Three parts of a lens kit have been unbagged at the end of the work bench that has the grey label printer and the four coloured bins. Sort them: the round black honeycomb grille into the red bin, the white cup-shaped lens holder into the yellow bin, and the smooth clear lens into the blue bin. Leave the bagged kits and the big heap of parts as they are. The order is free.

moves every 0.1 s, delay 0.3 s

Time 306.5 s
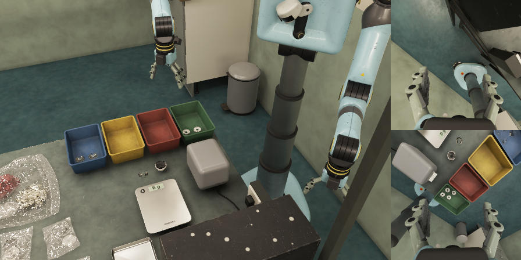C542 R472698545501600501409500542104e468633623 L602733431499600501409499542104e636683503

hold
R499504498500497500500
R498510495500493500500
R496522489500489500500
R495533483500488501500
R494543478500487501500
R494548475500486501500
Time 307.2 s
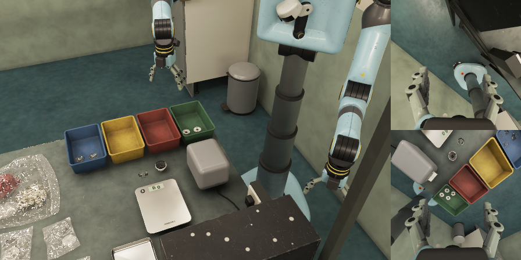C542 R471700544501600501408501538104e471640623 L602734431499600501409499542104e636683503

R493550474500485501500
R493551474499484502460
R493550475499484502460
R493550475499484502460
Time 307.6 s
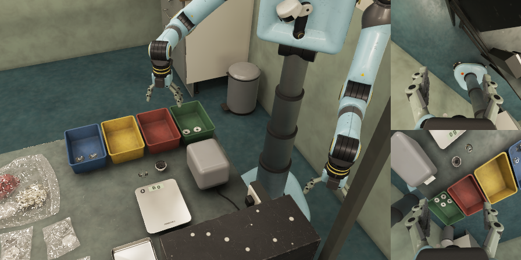C542 R469716536502600501402501520104e487669612 L602733431499600501409499542104e636683503

R493550475499484502469
R493551475499484502500
R493549476500485502500
R493546478499486501500
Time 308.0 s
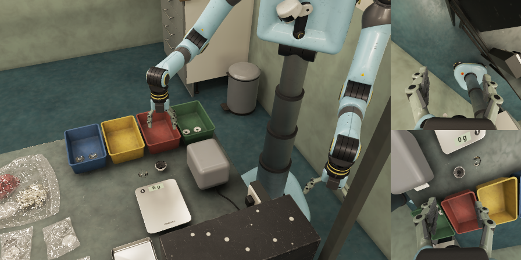C542 R466740524501600500400501494072e500682597 L602733431499600501409499542104e636683503

R493540482499488501500
R494533487499489502500
R497524491499493502500
R498516497
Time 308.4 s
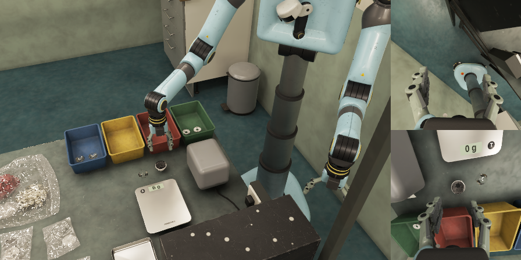C542 R464758516501600501403502476061e506684580 L602733431499600501409499542104e636683503

R499508499499499501500
R499503501
hold
hold
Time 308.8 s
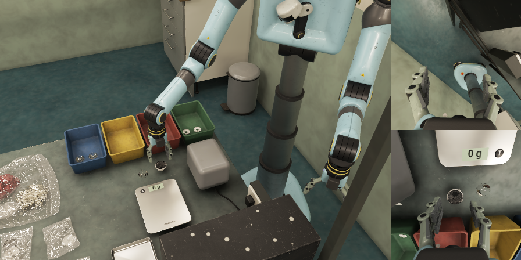C542 R463769512500600500406500466061e507683571 L602734431499600501409499542104e636683503

hold
R500506500
R500513500501500500500
R501518500
R500518499
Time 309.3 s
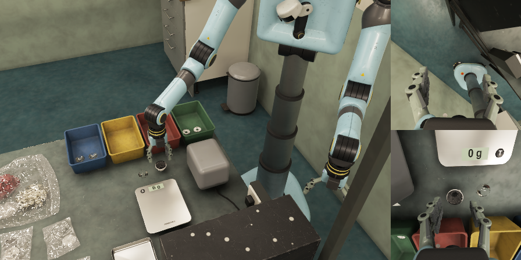C542 R462770512500600500406500465061e507683571 L602734431499600501409499542104e636683503

R501514500
R501508500
R501504500
R500501500
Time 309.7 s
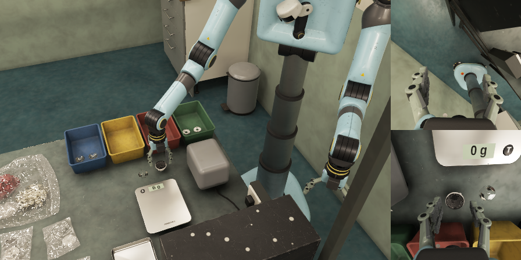C542 R463776512500600501406501465061e506681566 L602734431499600501409499542104e636683503

hold
hold
hold
hold
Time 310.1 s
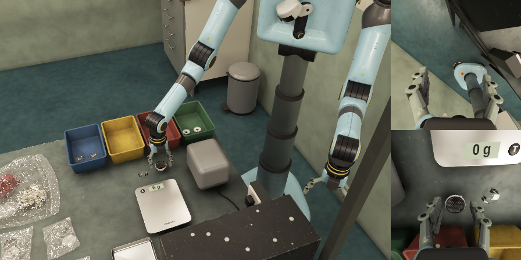C542 R463779512500600500406500465061e506681564 L602734431499600501409499542104e636683503

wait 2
R501499501500500500460
R501498501500500500460
R501499501500500500460
R500499500500500500460
R500501500500500500490
R500500500500500500490
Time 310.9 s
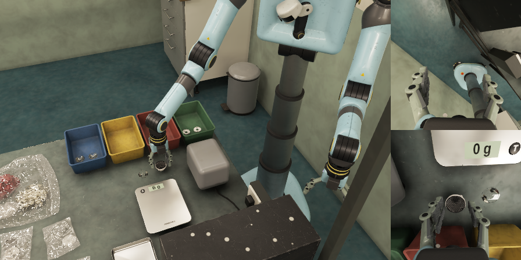C542 R463779512500600501406500465048e506681565 L602734431499600501409499542104e636683503

R500500500500500500490
R500498500
R500496500
R500492500
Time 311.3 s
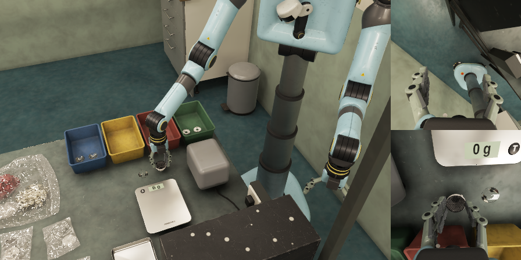C542 R463778512500600501406500465042e506681565 L602734431499600501409499542104e636683503

R500488501
R501488501
R501491501
R501495500
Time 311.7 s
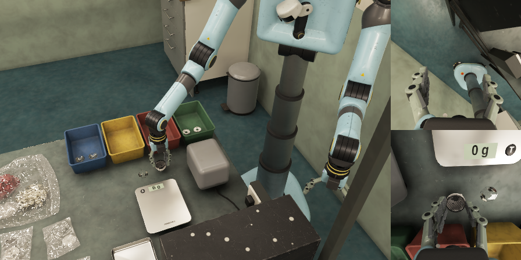C542 R463776512500600500406500465042e507681566 L602734431499600501409499542104e636683503

R500498500
hold
hold
R500492501
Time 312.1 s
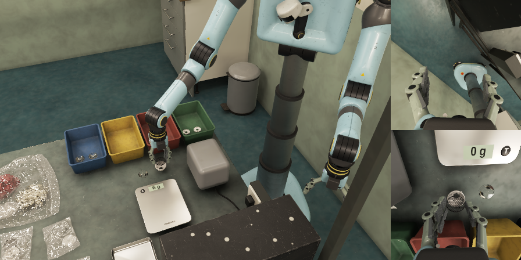C542 R463773512500600501406500465042e507683569 L602734431499600501409499542104e636683503

R500485505
R499478518
R498477533
R497482546
R496491553500500500500
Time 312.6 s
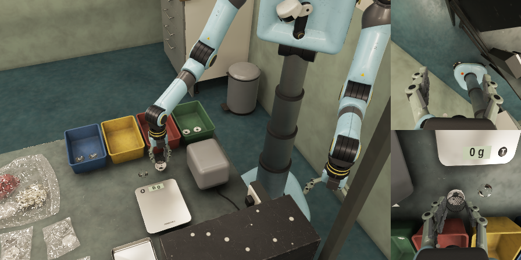C542 R463771512500600500406500465042e507683572 L602734431499600501409499542104e636683503

R496499556
R496506556
R496516551
R496524542
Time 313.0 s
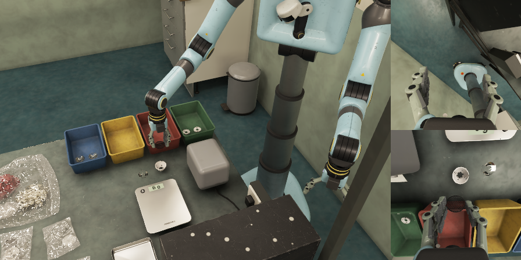C542 R462763529499600500406499465042e505684592 L602734431499600501409499542104e636683503

R497530529
R498531518500500500500
R499528508
R500522503500500501509
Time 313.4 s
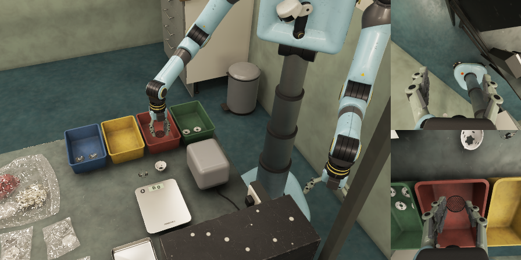C542 R460768550500600500406500466042e503681609 L602733432499600501409499542104e636683503

R501516501
R500510500
R500504500
R500501501500500500513
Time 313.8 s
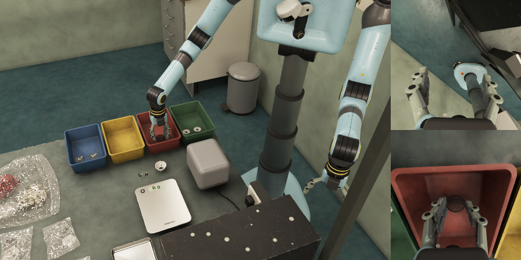C542 R459780555500600500406500466042e504683606 L602734431499600501409499542104e636683503

hold
hold
hold
hold
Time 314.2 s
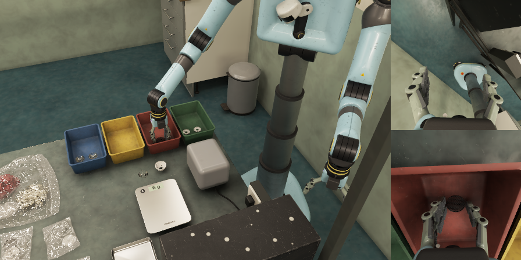C542 R459783555499600500406499466049e505683604 L602734431499600501409499542104e636683503

hold
R500493500
R501485499500501500500
R501473495500503500500
R502465489499505499500
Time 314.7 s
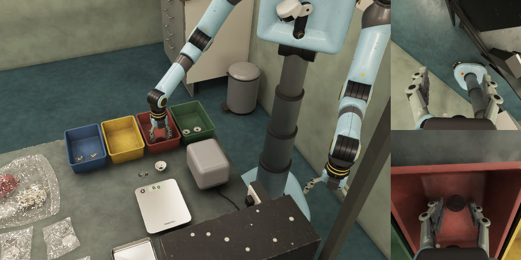C542 R459783555499600500406500466056e505683604 L602734431499600501409499542104e636683503

R502462478500506499500
R503467466500506499500
R503477455500506500500
R504488449500507500505
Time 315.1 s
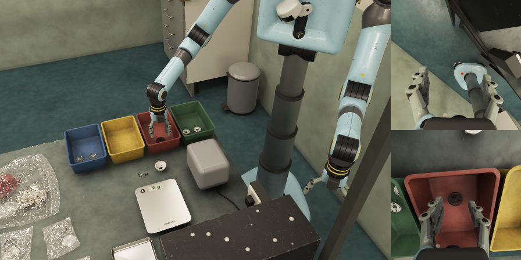C542 R460773553499600500405499469056e503681610 L602733431499600501409499542104e636683503

R505496447500507499500
R505501448500507500500
R504507453500506500500
R504512460499506500500
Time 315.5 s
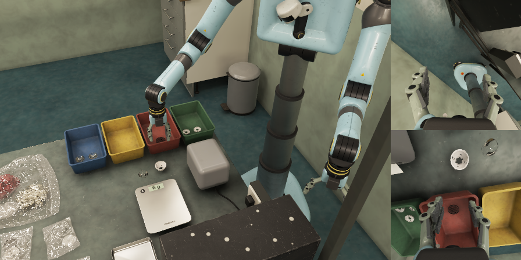C542 R461763533500600500402500479060e504683599 L602733431499600501409499542104e636683503

R503516472499505500500
R501519483500505501500
R500516493500503501500
R500511498
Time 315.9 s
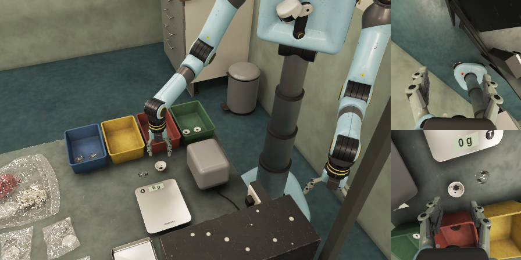C542 R463767515501600500401501488061e506684578 L602734431500600501409499542104e636683503

R500505501
R500502501
hold
hold
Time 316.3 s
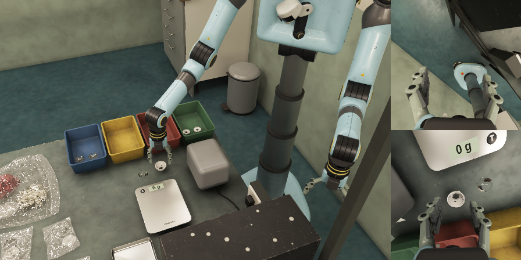C542 R463773512500600500400500491061e507683569 L602734431499600501409499542104e636683503

hold
R500505500
R499511500
R500516500
R500516501
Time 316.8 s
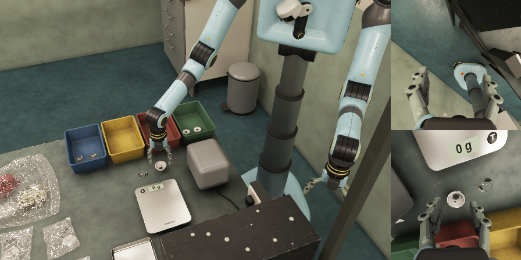C542 R463773512500600500400500491061e507683569 L602734431499600501409499542104e636683503

R500512501
R499507500
R499503500
hold
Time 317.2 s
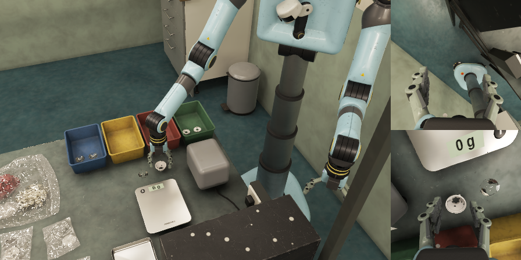C542 R463780512500600500400500491061e506681565 L602734431499600501409499542104e636683503

hold
R500499500500500500460
R500500500500500500460
R500500500500500500460
R501500500500500500460
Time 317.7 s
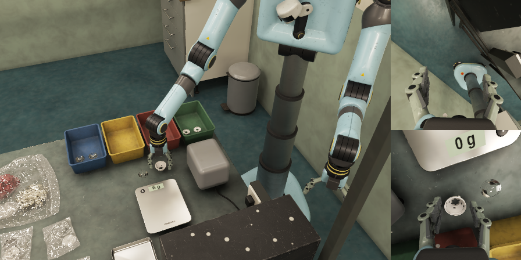C542 R463781512500600500400500491061e506680563 L602734431499600501409499542104e636683503

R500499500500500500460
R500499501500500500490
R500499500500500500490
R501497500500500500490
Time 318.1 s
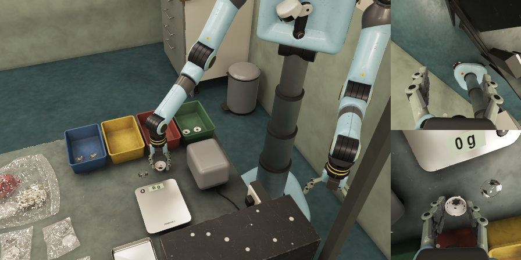C542 R463781512500600500400500491044e506680562 L602734431499600501409499542104e636683503

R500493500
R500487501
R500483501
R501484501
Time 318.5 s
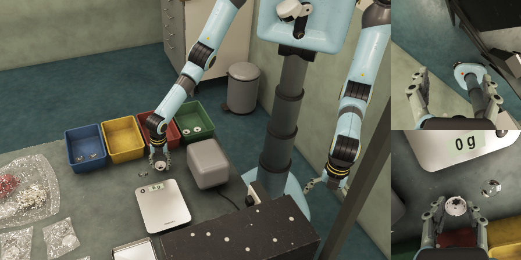C542 R463780512500600500400500491044e506680563 L602734431499600501409499542104e636683503

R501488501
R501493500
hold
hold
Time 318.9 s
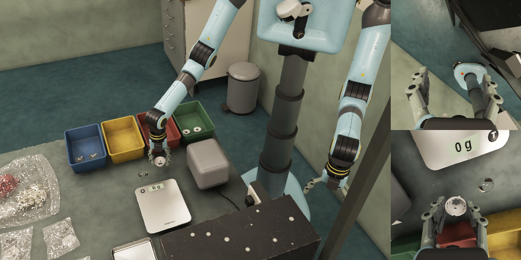C542 R463774512500600500400500491045e507682568 L602734431499600501409499542104e636683503

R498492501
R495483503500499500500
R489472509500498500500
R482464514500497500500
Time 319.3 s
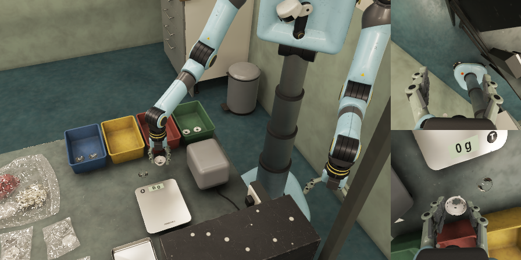C542 R463773512500600500400500491045e507682569 L602734431499600501409499542104e636683503

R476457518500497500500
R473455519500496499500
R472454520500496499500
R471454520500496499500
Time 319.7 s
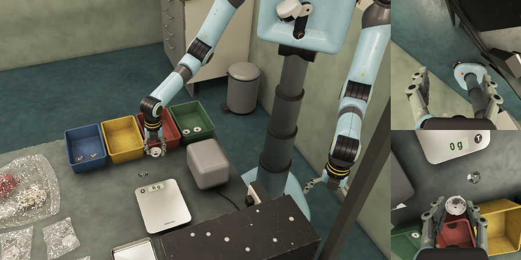C542 R457761516499600499401499488044e504683576 L602734431499600501409499542104e636683503

R471454521501495500500
R471455521501495500500
R471455521501495500500
R471455521500496499500
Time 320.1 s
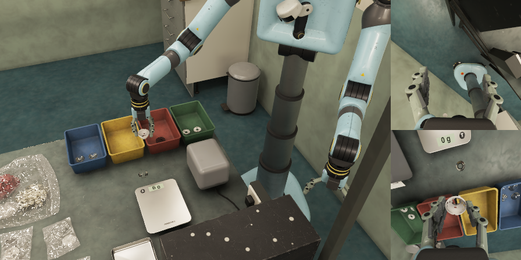C542 R446742524500600499402500483044e494678587 L602734431499600501409499542104e636683503

R472456520500495499500
R473460519500495500500
R476464516501495500500
R480469514501496500500
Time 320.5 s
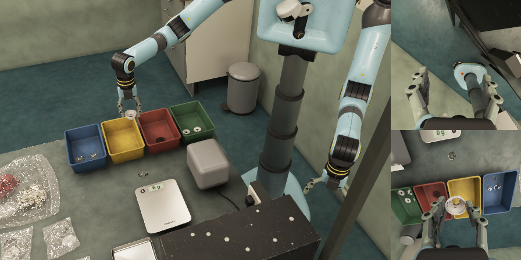C542 R434724532500600499403500476044e482668595 L602734431499600501409499542104e636683503

R484475511500496500500
R488481509500497500500
R491486507500497500500
R495491504500497500500
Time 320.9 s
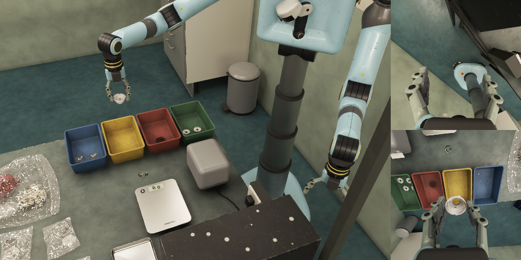C542 R425711537500600500405500470044e474657600 L602734431499600501409499542104e636683503

R497495502
hold
hold
hold
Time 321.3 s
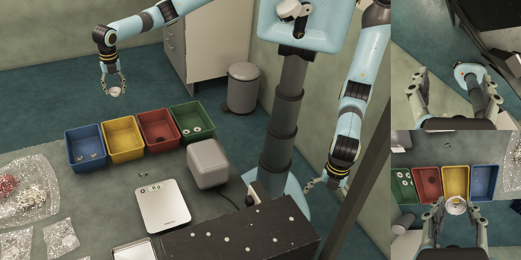C542 R421704540500600499406500465044e471653602 L602734431499600501409499542104e636683503

R501501500
R501504500e500504500 L500503500e500504500
R500508500e500509500 L500508500e500509500
R500513500e500514500 L500514501e500514500
R500517500e500517500 L500517500e500518500
R500521500e500521500 L501521500e500521500
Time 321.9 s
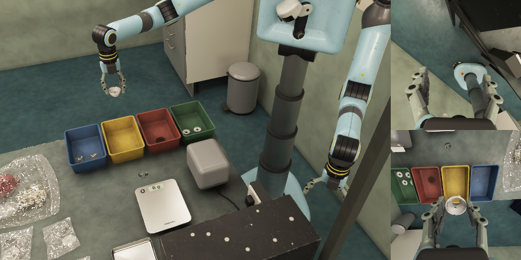C542 R421704540500600499406500465044e471653602 L602734431499600501409499542104e636684503

R500525501e501524500 L501525500e501523500
R500526500e501524500 L501527501e500523501
R501525500e501524500 L500526501e500522501
R501522501e500522500 L500522500e500522500
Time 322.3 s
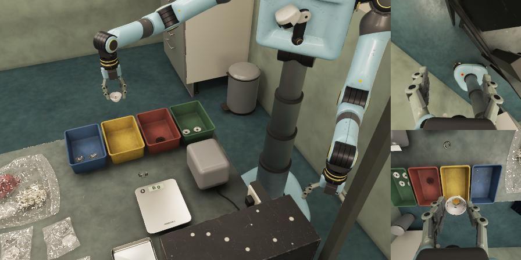C542 R421712540500600499406500465044e471660602 L602741431499600501409499542104e636691503

R500521501e500522500 L500521500e500522500
R500522501e500522500 L500521500e500522500
R500521500e500522500 L500521500e500522500
R501521500e500522500 L500521500e500522500
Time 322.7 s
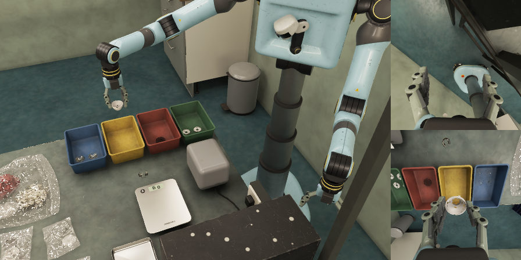C542 R421722540500600499406500465044e471670602 L602752432499600501409499542104e636700503

R500520500e499521500 L501521500e500522500
R501522501e500522500 L501522501e500522500
R500521501e500521500 L500521501e500522500
R500521500e499521500 L500520500e500522500
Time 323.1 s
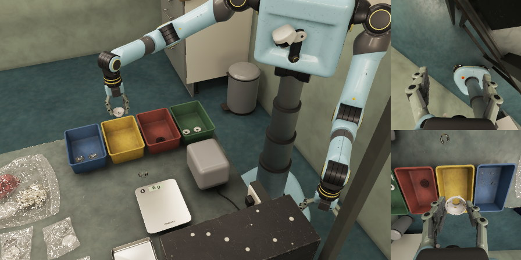C542 R421731540500600499406500465044e471678602 L602761431499600501409499542104e636709503

R500520500e499521500 L500520500e500522499
R501521500e499522500 L501522500e500522500
R501521500e499521501 L500521500e500522500
R501522500e499521500 L500522500e500522500
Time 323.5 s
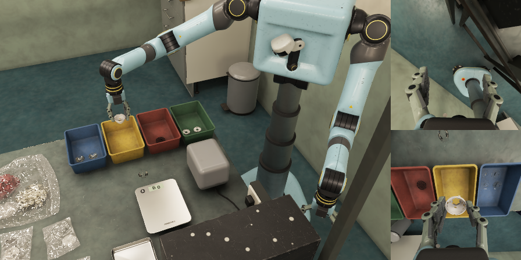C542 R421739541500600500406500465044e471687602 L602769432499600501409499542104e636718503

R500521501e499520500 L500520500e500522500
R500521501e499520500 L500521501e500522500
R500520500e499520500 L500521501e500522500
R500520500e499520500 L500522501e500522500
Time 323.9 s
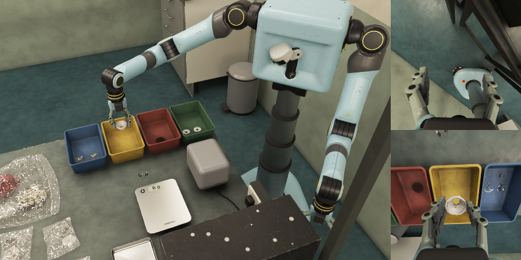C542 R421749540500600499406500465044e471696602 L602779431499600501409499542104e636727503

R500520500e499520501 L501520500e500522499
R500520501e499520501 L501520500e500522499
R501520501e499520501 L500520500e500522499
R501520500e498520501 L500520500e500522499
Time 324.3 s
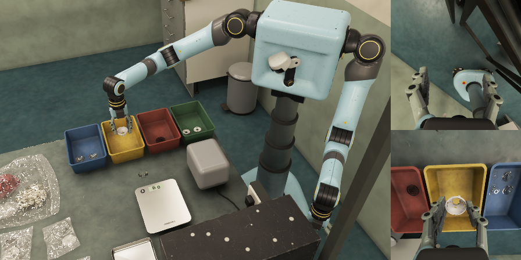C542 R421758540500600500406500465044e470704602 L602787432499600501409499542104e636736503

R500521500e499520500 L500520500e500523499
R500519500e498519501 L500520500e500523499
R500516500e497517502 L500517500e500523499
R500511500e497514502 L500512500e500520499
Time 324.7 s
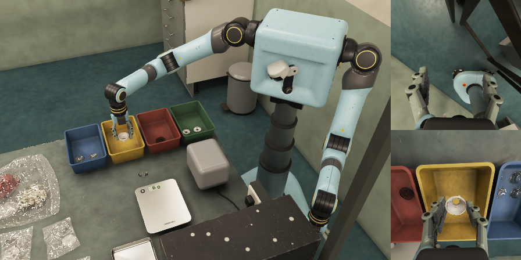C542 R421767541500600500406500465044e470712603 L602796432499600501409499542104e636745503

R500507500e498508501 L500506500e500512499
hold
hold
hold
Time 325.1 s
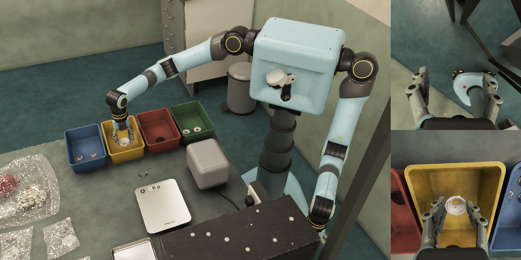C542 R421774540500600499406500465044e469719604 L602803432499600501409499542104e636755503

hold
R501505501
R502509501
R502513501
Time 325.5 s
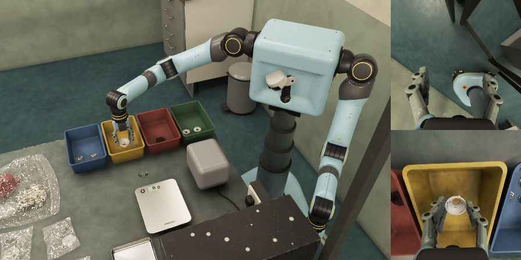C542 R421774540500600499406500465044e468719604 L602803431499600501409499542104e636755503

R502513500501499500500
R501510500
R501506500
R500504501
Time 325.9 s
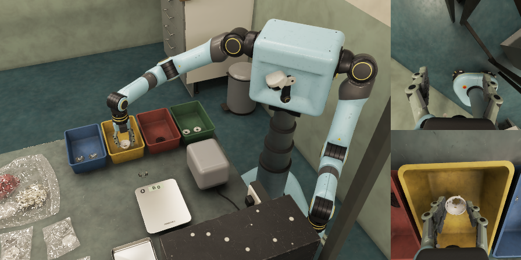C542 R421777541500600499406500465044e469721604 L602803431499600501409499542104e636756503

R500504501500500501512
hold
hold
hold
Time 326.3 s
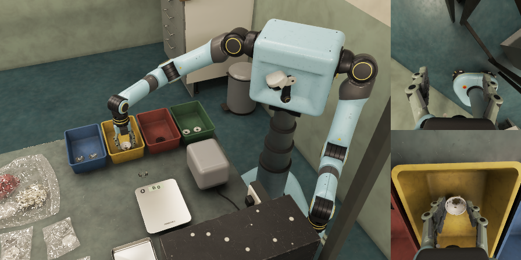C542 R421779541500600500407500465044e470723603 L602803431499600501409499542104e636755503

L501500500
hold
hold
R501494500500501500500
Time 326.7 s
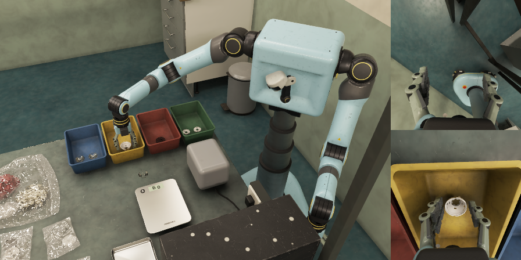C542 R421781541500600500407500465056e470723603 L602803431499600501409499542104e636756503

R501487499499503500500
R502477497498507500500
R505469492497512500500
R511465483496515500500
R517468474495516499500
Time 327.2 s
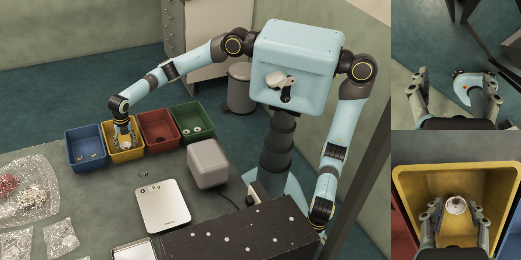C542 R421778540500600500406500466056e470722604 L602803431499600501409499542104e636756503

R522477467495516499500
R524486462495516500505
R525494459495516500500
R526499458495517500500
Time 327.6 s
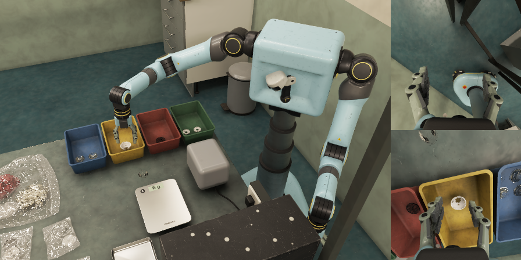C542 R425765534499600495401498485056e467717604 L602803431499600501409499542104e636756503

R526503458495517500500
R524507460495516500500
R521513466495516500500
R516518474495516500500
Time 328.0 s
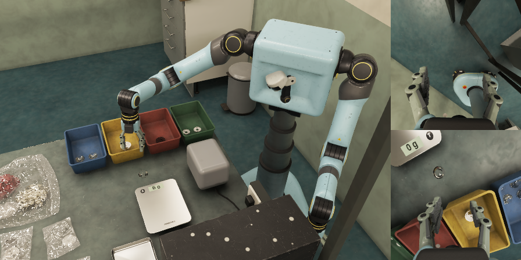C542 R434762520497599489400498505061e471727592 L602803431500600501409499542104e636756503

R510521484495514500500
R505520492496512500500
R502516498
R500510500499502500500
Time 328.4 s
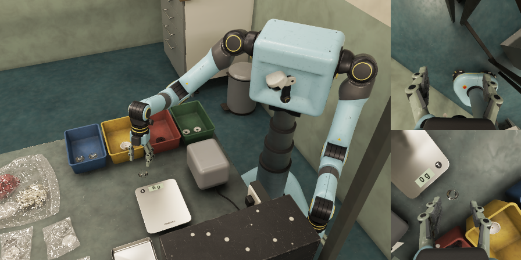C542 R444767503493598484405499532061e480738580 L602803431500600501409499542104e636756503

R500505500
hold
hold
hold
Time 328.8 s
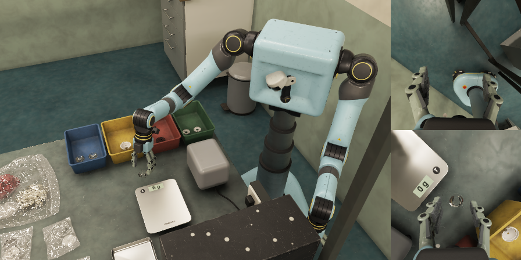C542 R445774501492598481409500542061e484741580 L602803431499600501409499542104e636756503

hold
R500505500
R500511500
R499516500
R499516500
R499512500
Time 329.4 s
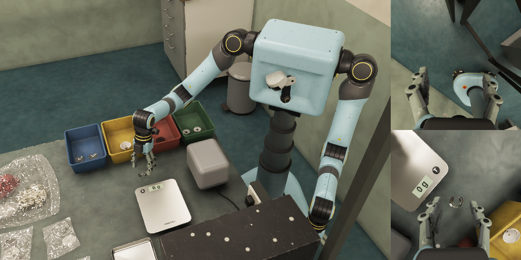C542 R445774501492598481409500542061e484741580 L602803431499600501409499542104e636756503

R500508501
hold
hold
R500500500
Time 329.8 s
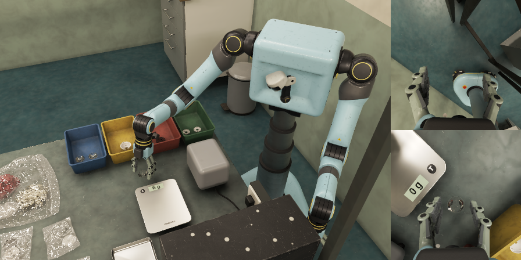C542 R445781501492598481409500542061e486743580 L602803431499600501409499542104e636756503

R500500500500500501460
R500500500500500501460
R501499500500500500460
R500499500500500500460
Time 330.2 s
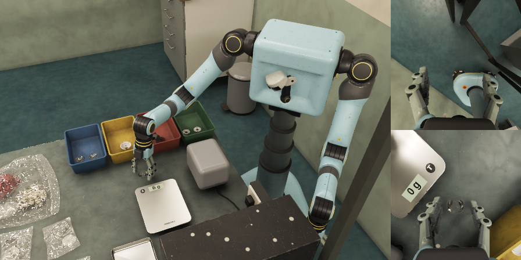C542 R445782501492598481409500542061e486743580 L602803431499600501409499542104e636756503

R500499500500500500490
R500500500500500500490
R500498500500500500490
R500495500
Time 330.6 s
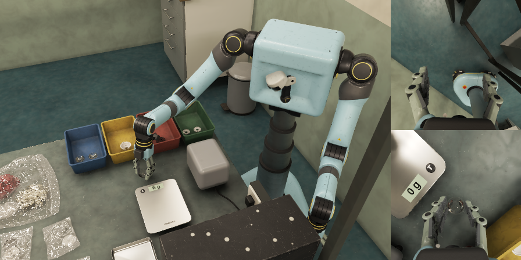C542 R445782501491598481409500542039e486743580 L602803431499600501409499542104e636756503

R500490501
R501485501
R501483501
R500484500
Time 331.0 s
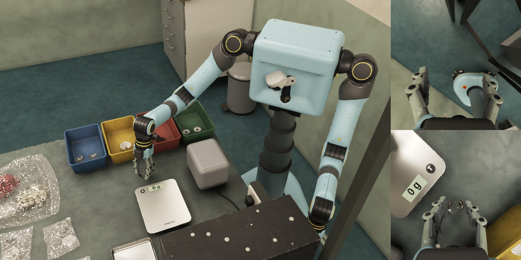C542 R445781501491598481409500542039e486743580 L602803431499600501409499542104e636756503

R500489500
hold
hold
hold
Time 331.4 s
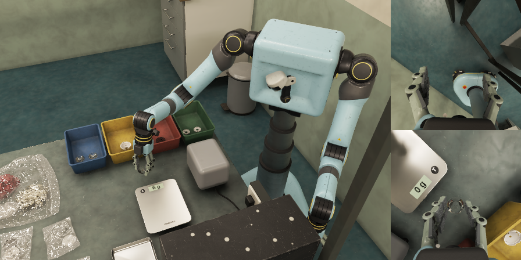C542 R445775501491598481409500542039e484741580 L602803431499600501409499542104e636756503

R499492501
R496484503500501500500
R486476510500504500500
R475474518500508500500
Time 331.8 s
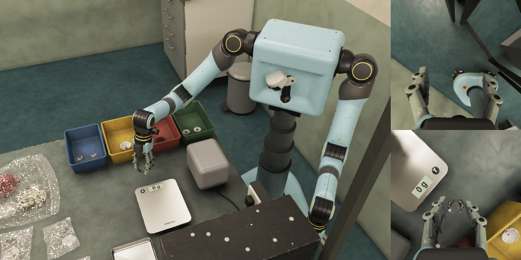C542 R445774501491598481409500542039e484741580 L602803431499600501409499542104e636756503

R464478525500511499500
R457486529500512499500
R454492531500513500500
R454496532500513501500
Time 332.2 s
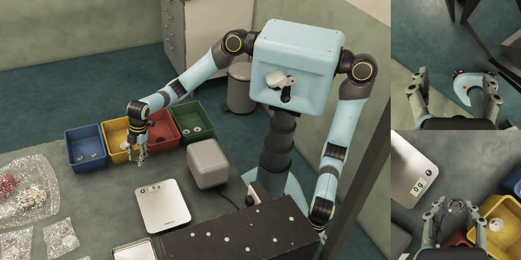C542 R438765506489598482413500549039e478736583 L602803431499600501409499542104e636756503

R454498532500514501500
R453499532500515500500
R452499532500515500500
R453500532500514501500
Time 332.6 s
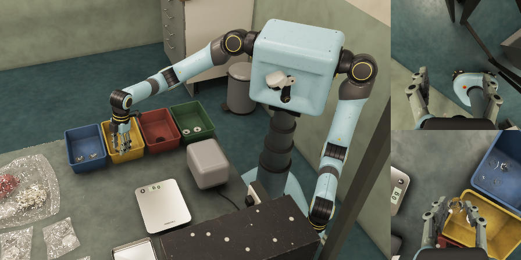C542 R421762517487598484421500562039e470725591 L602803431499600501409499542104e636756503

R453502532500514501500
R454504532500515501500
R458513528500514501500
R464521524501513502500
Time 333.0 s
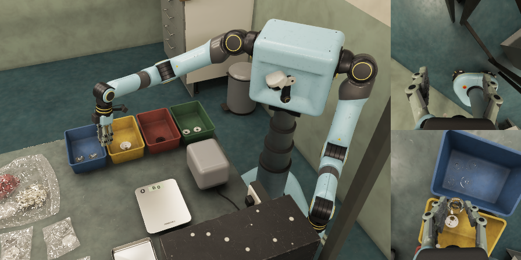C542 R402762530485598486436501577039e466717594 L602803431499600501409499542104e636756503

R475529516501513501500
R484530510501512501500
R492529504501509501500
R497524502501506501500
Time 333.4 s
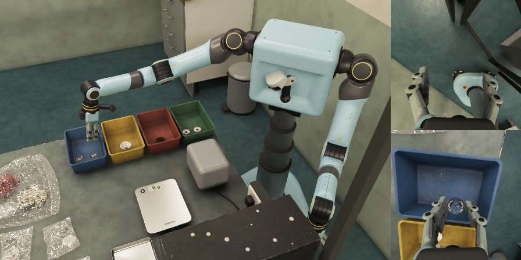C542 R383768543482598490454501589039e464714588 L602803431499600501409499542104e636756503

R499517500500503501500
R500511499
R501505499
R501502499500500500512
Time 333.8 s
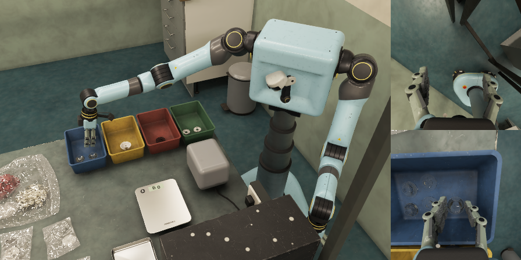C542 R380779546481598493465500594039e464714580 L602803431499600501409499542104e636756503

hold
hold
hold
hold
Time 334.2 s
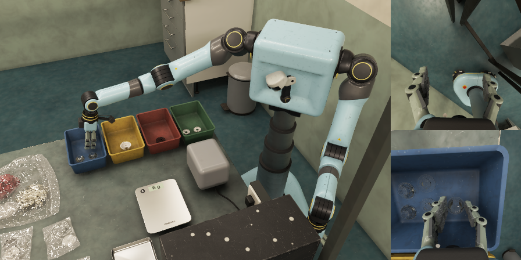C542 R380781545480598492466501594039e464715579 L602803431499600501409499542104e636756503

hold
hold
hold
hold
hold
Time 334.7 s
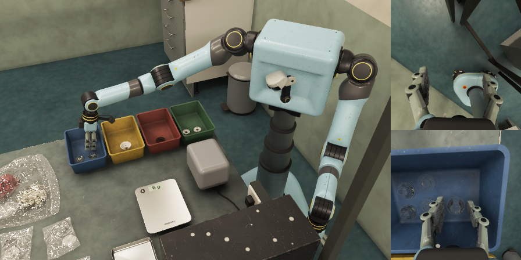C542 R380782545481598492466501594050e464715579 L602803431499600501409499542104e636756503

hold
hold
R500498501
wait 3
R501494500
R501485500
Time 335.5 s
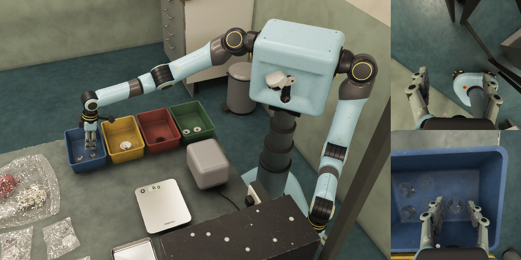C542 R380781545481598492466501594051e464715579 L602803431499600501409499542104e636756503

R500472501
R501463501
R501457501
R501458501
R500467500
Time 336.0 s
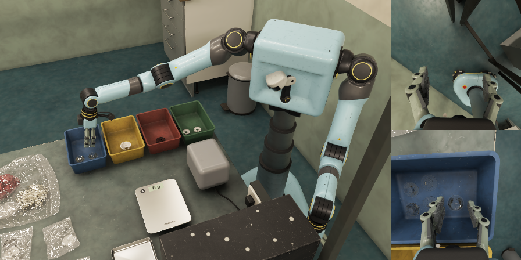C542 R380775545480598492466501594051e464714582 L602803431499600501409499542104e636756503

R500478500500500500540
R500489500500500500540
R500496501500500500540
R500500500500500500540
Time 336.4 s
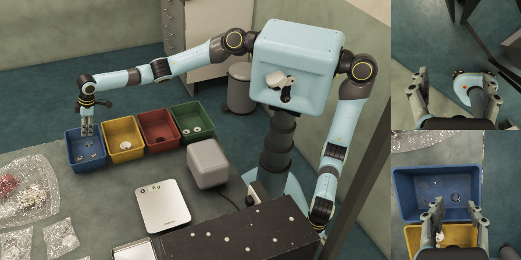C542 R380759546480598492466500594051e462710586 L602803431499600501409499542104e636756503

R500500500500500500528
hold
hold
hold
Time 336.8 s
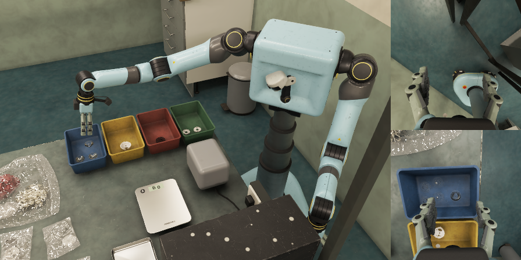C542 R380757546480598492466500594083e462709586 L602803431499600501409499542104e636756503

hold
hold
hold
hold
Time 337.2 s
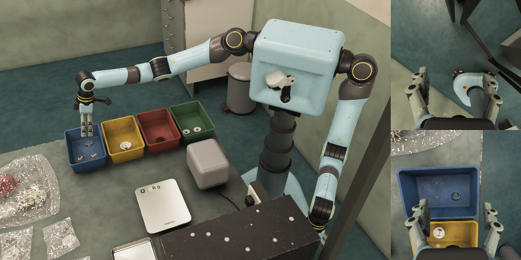C542 R380757546480598492466500594104e462709586 L602803431499600501409499542104e636756503

hold
hold
hold
hold
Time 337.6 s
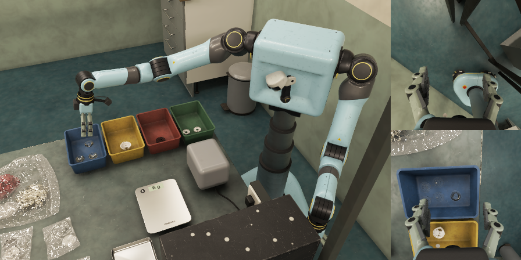C542 R380757546480598492466500594104e462709586 L602803431499600501409499542104e636756503

hold
hold
hold
hold
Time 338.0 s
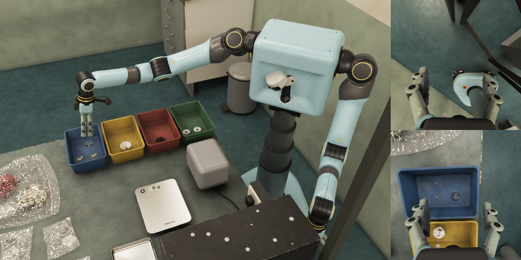C542 R380757546480598492466500594104e462709586 L602803431499600501409499542104e636756503

done
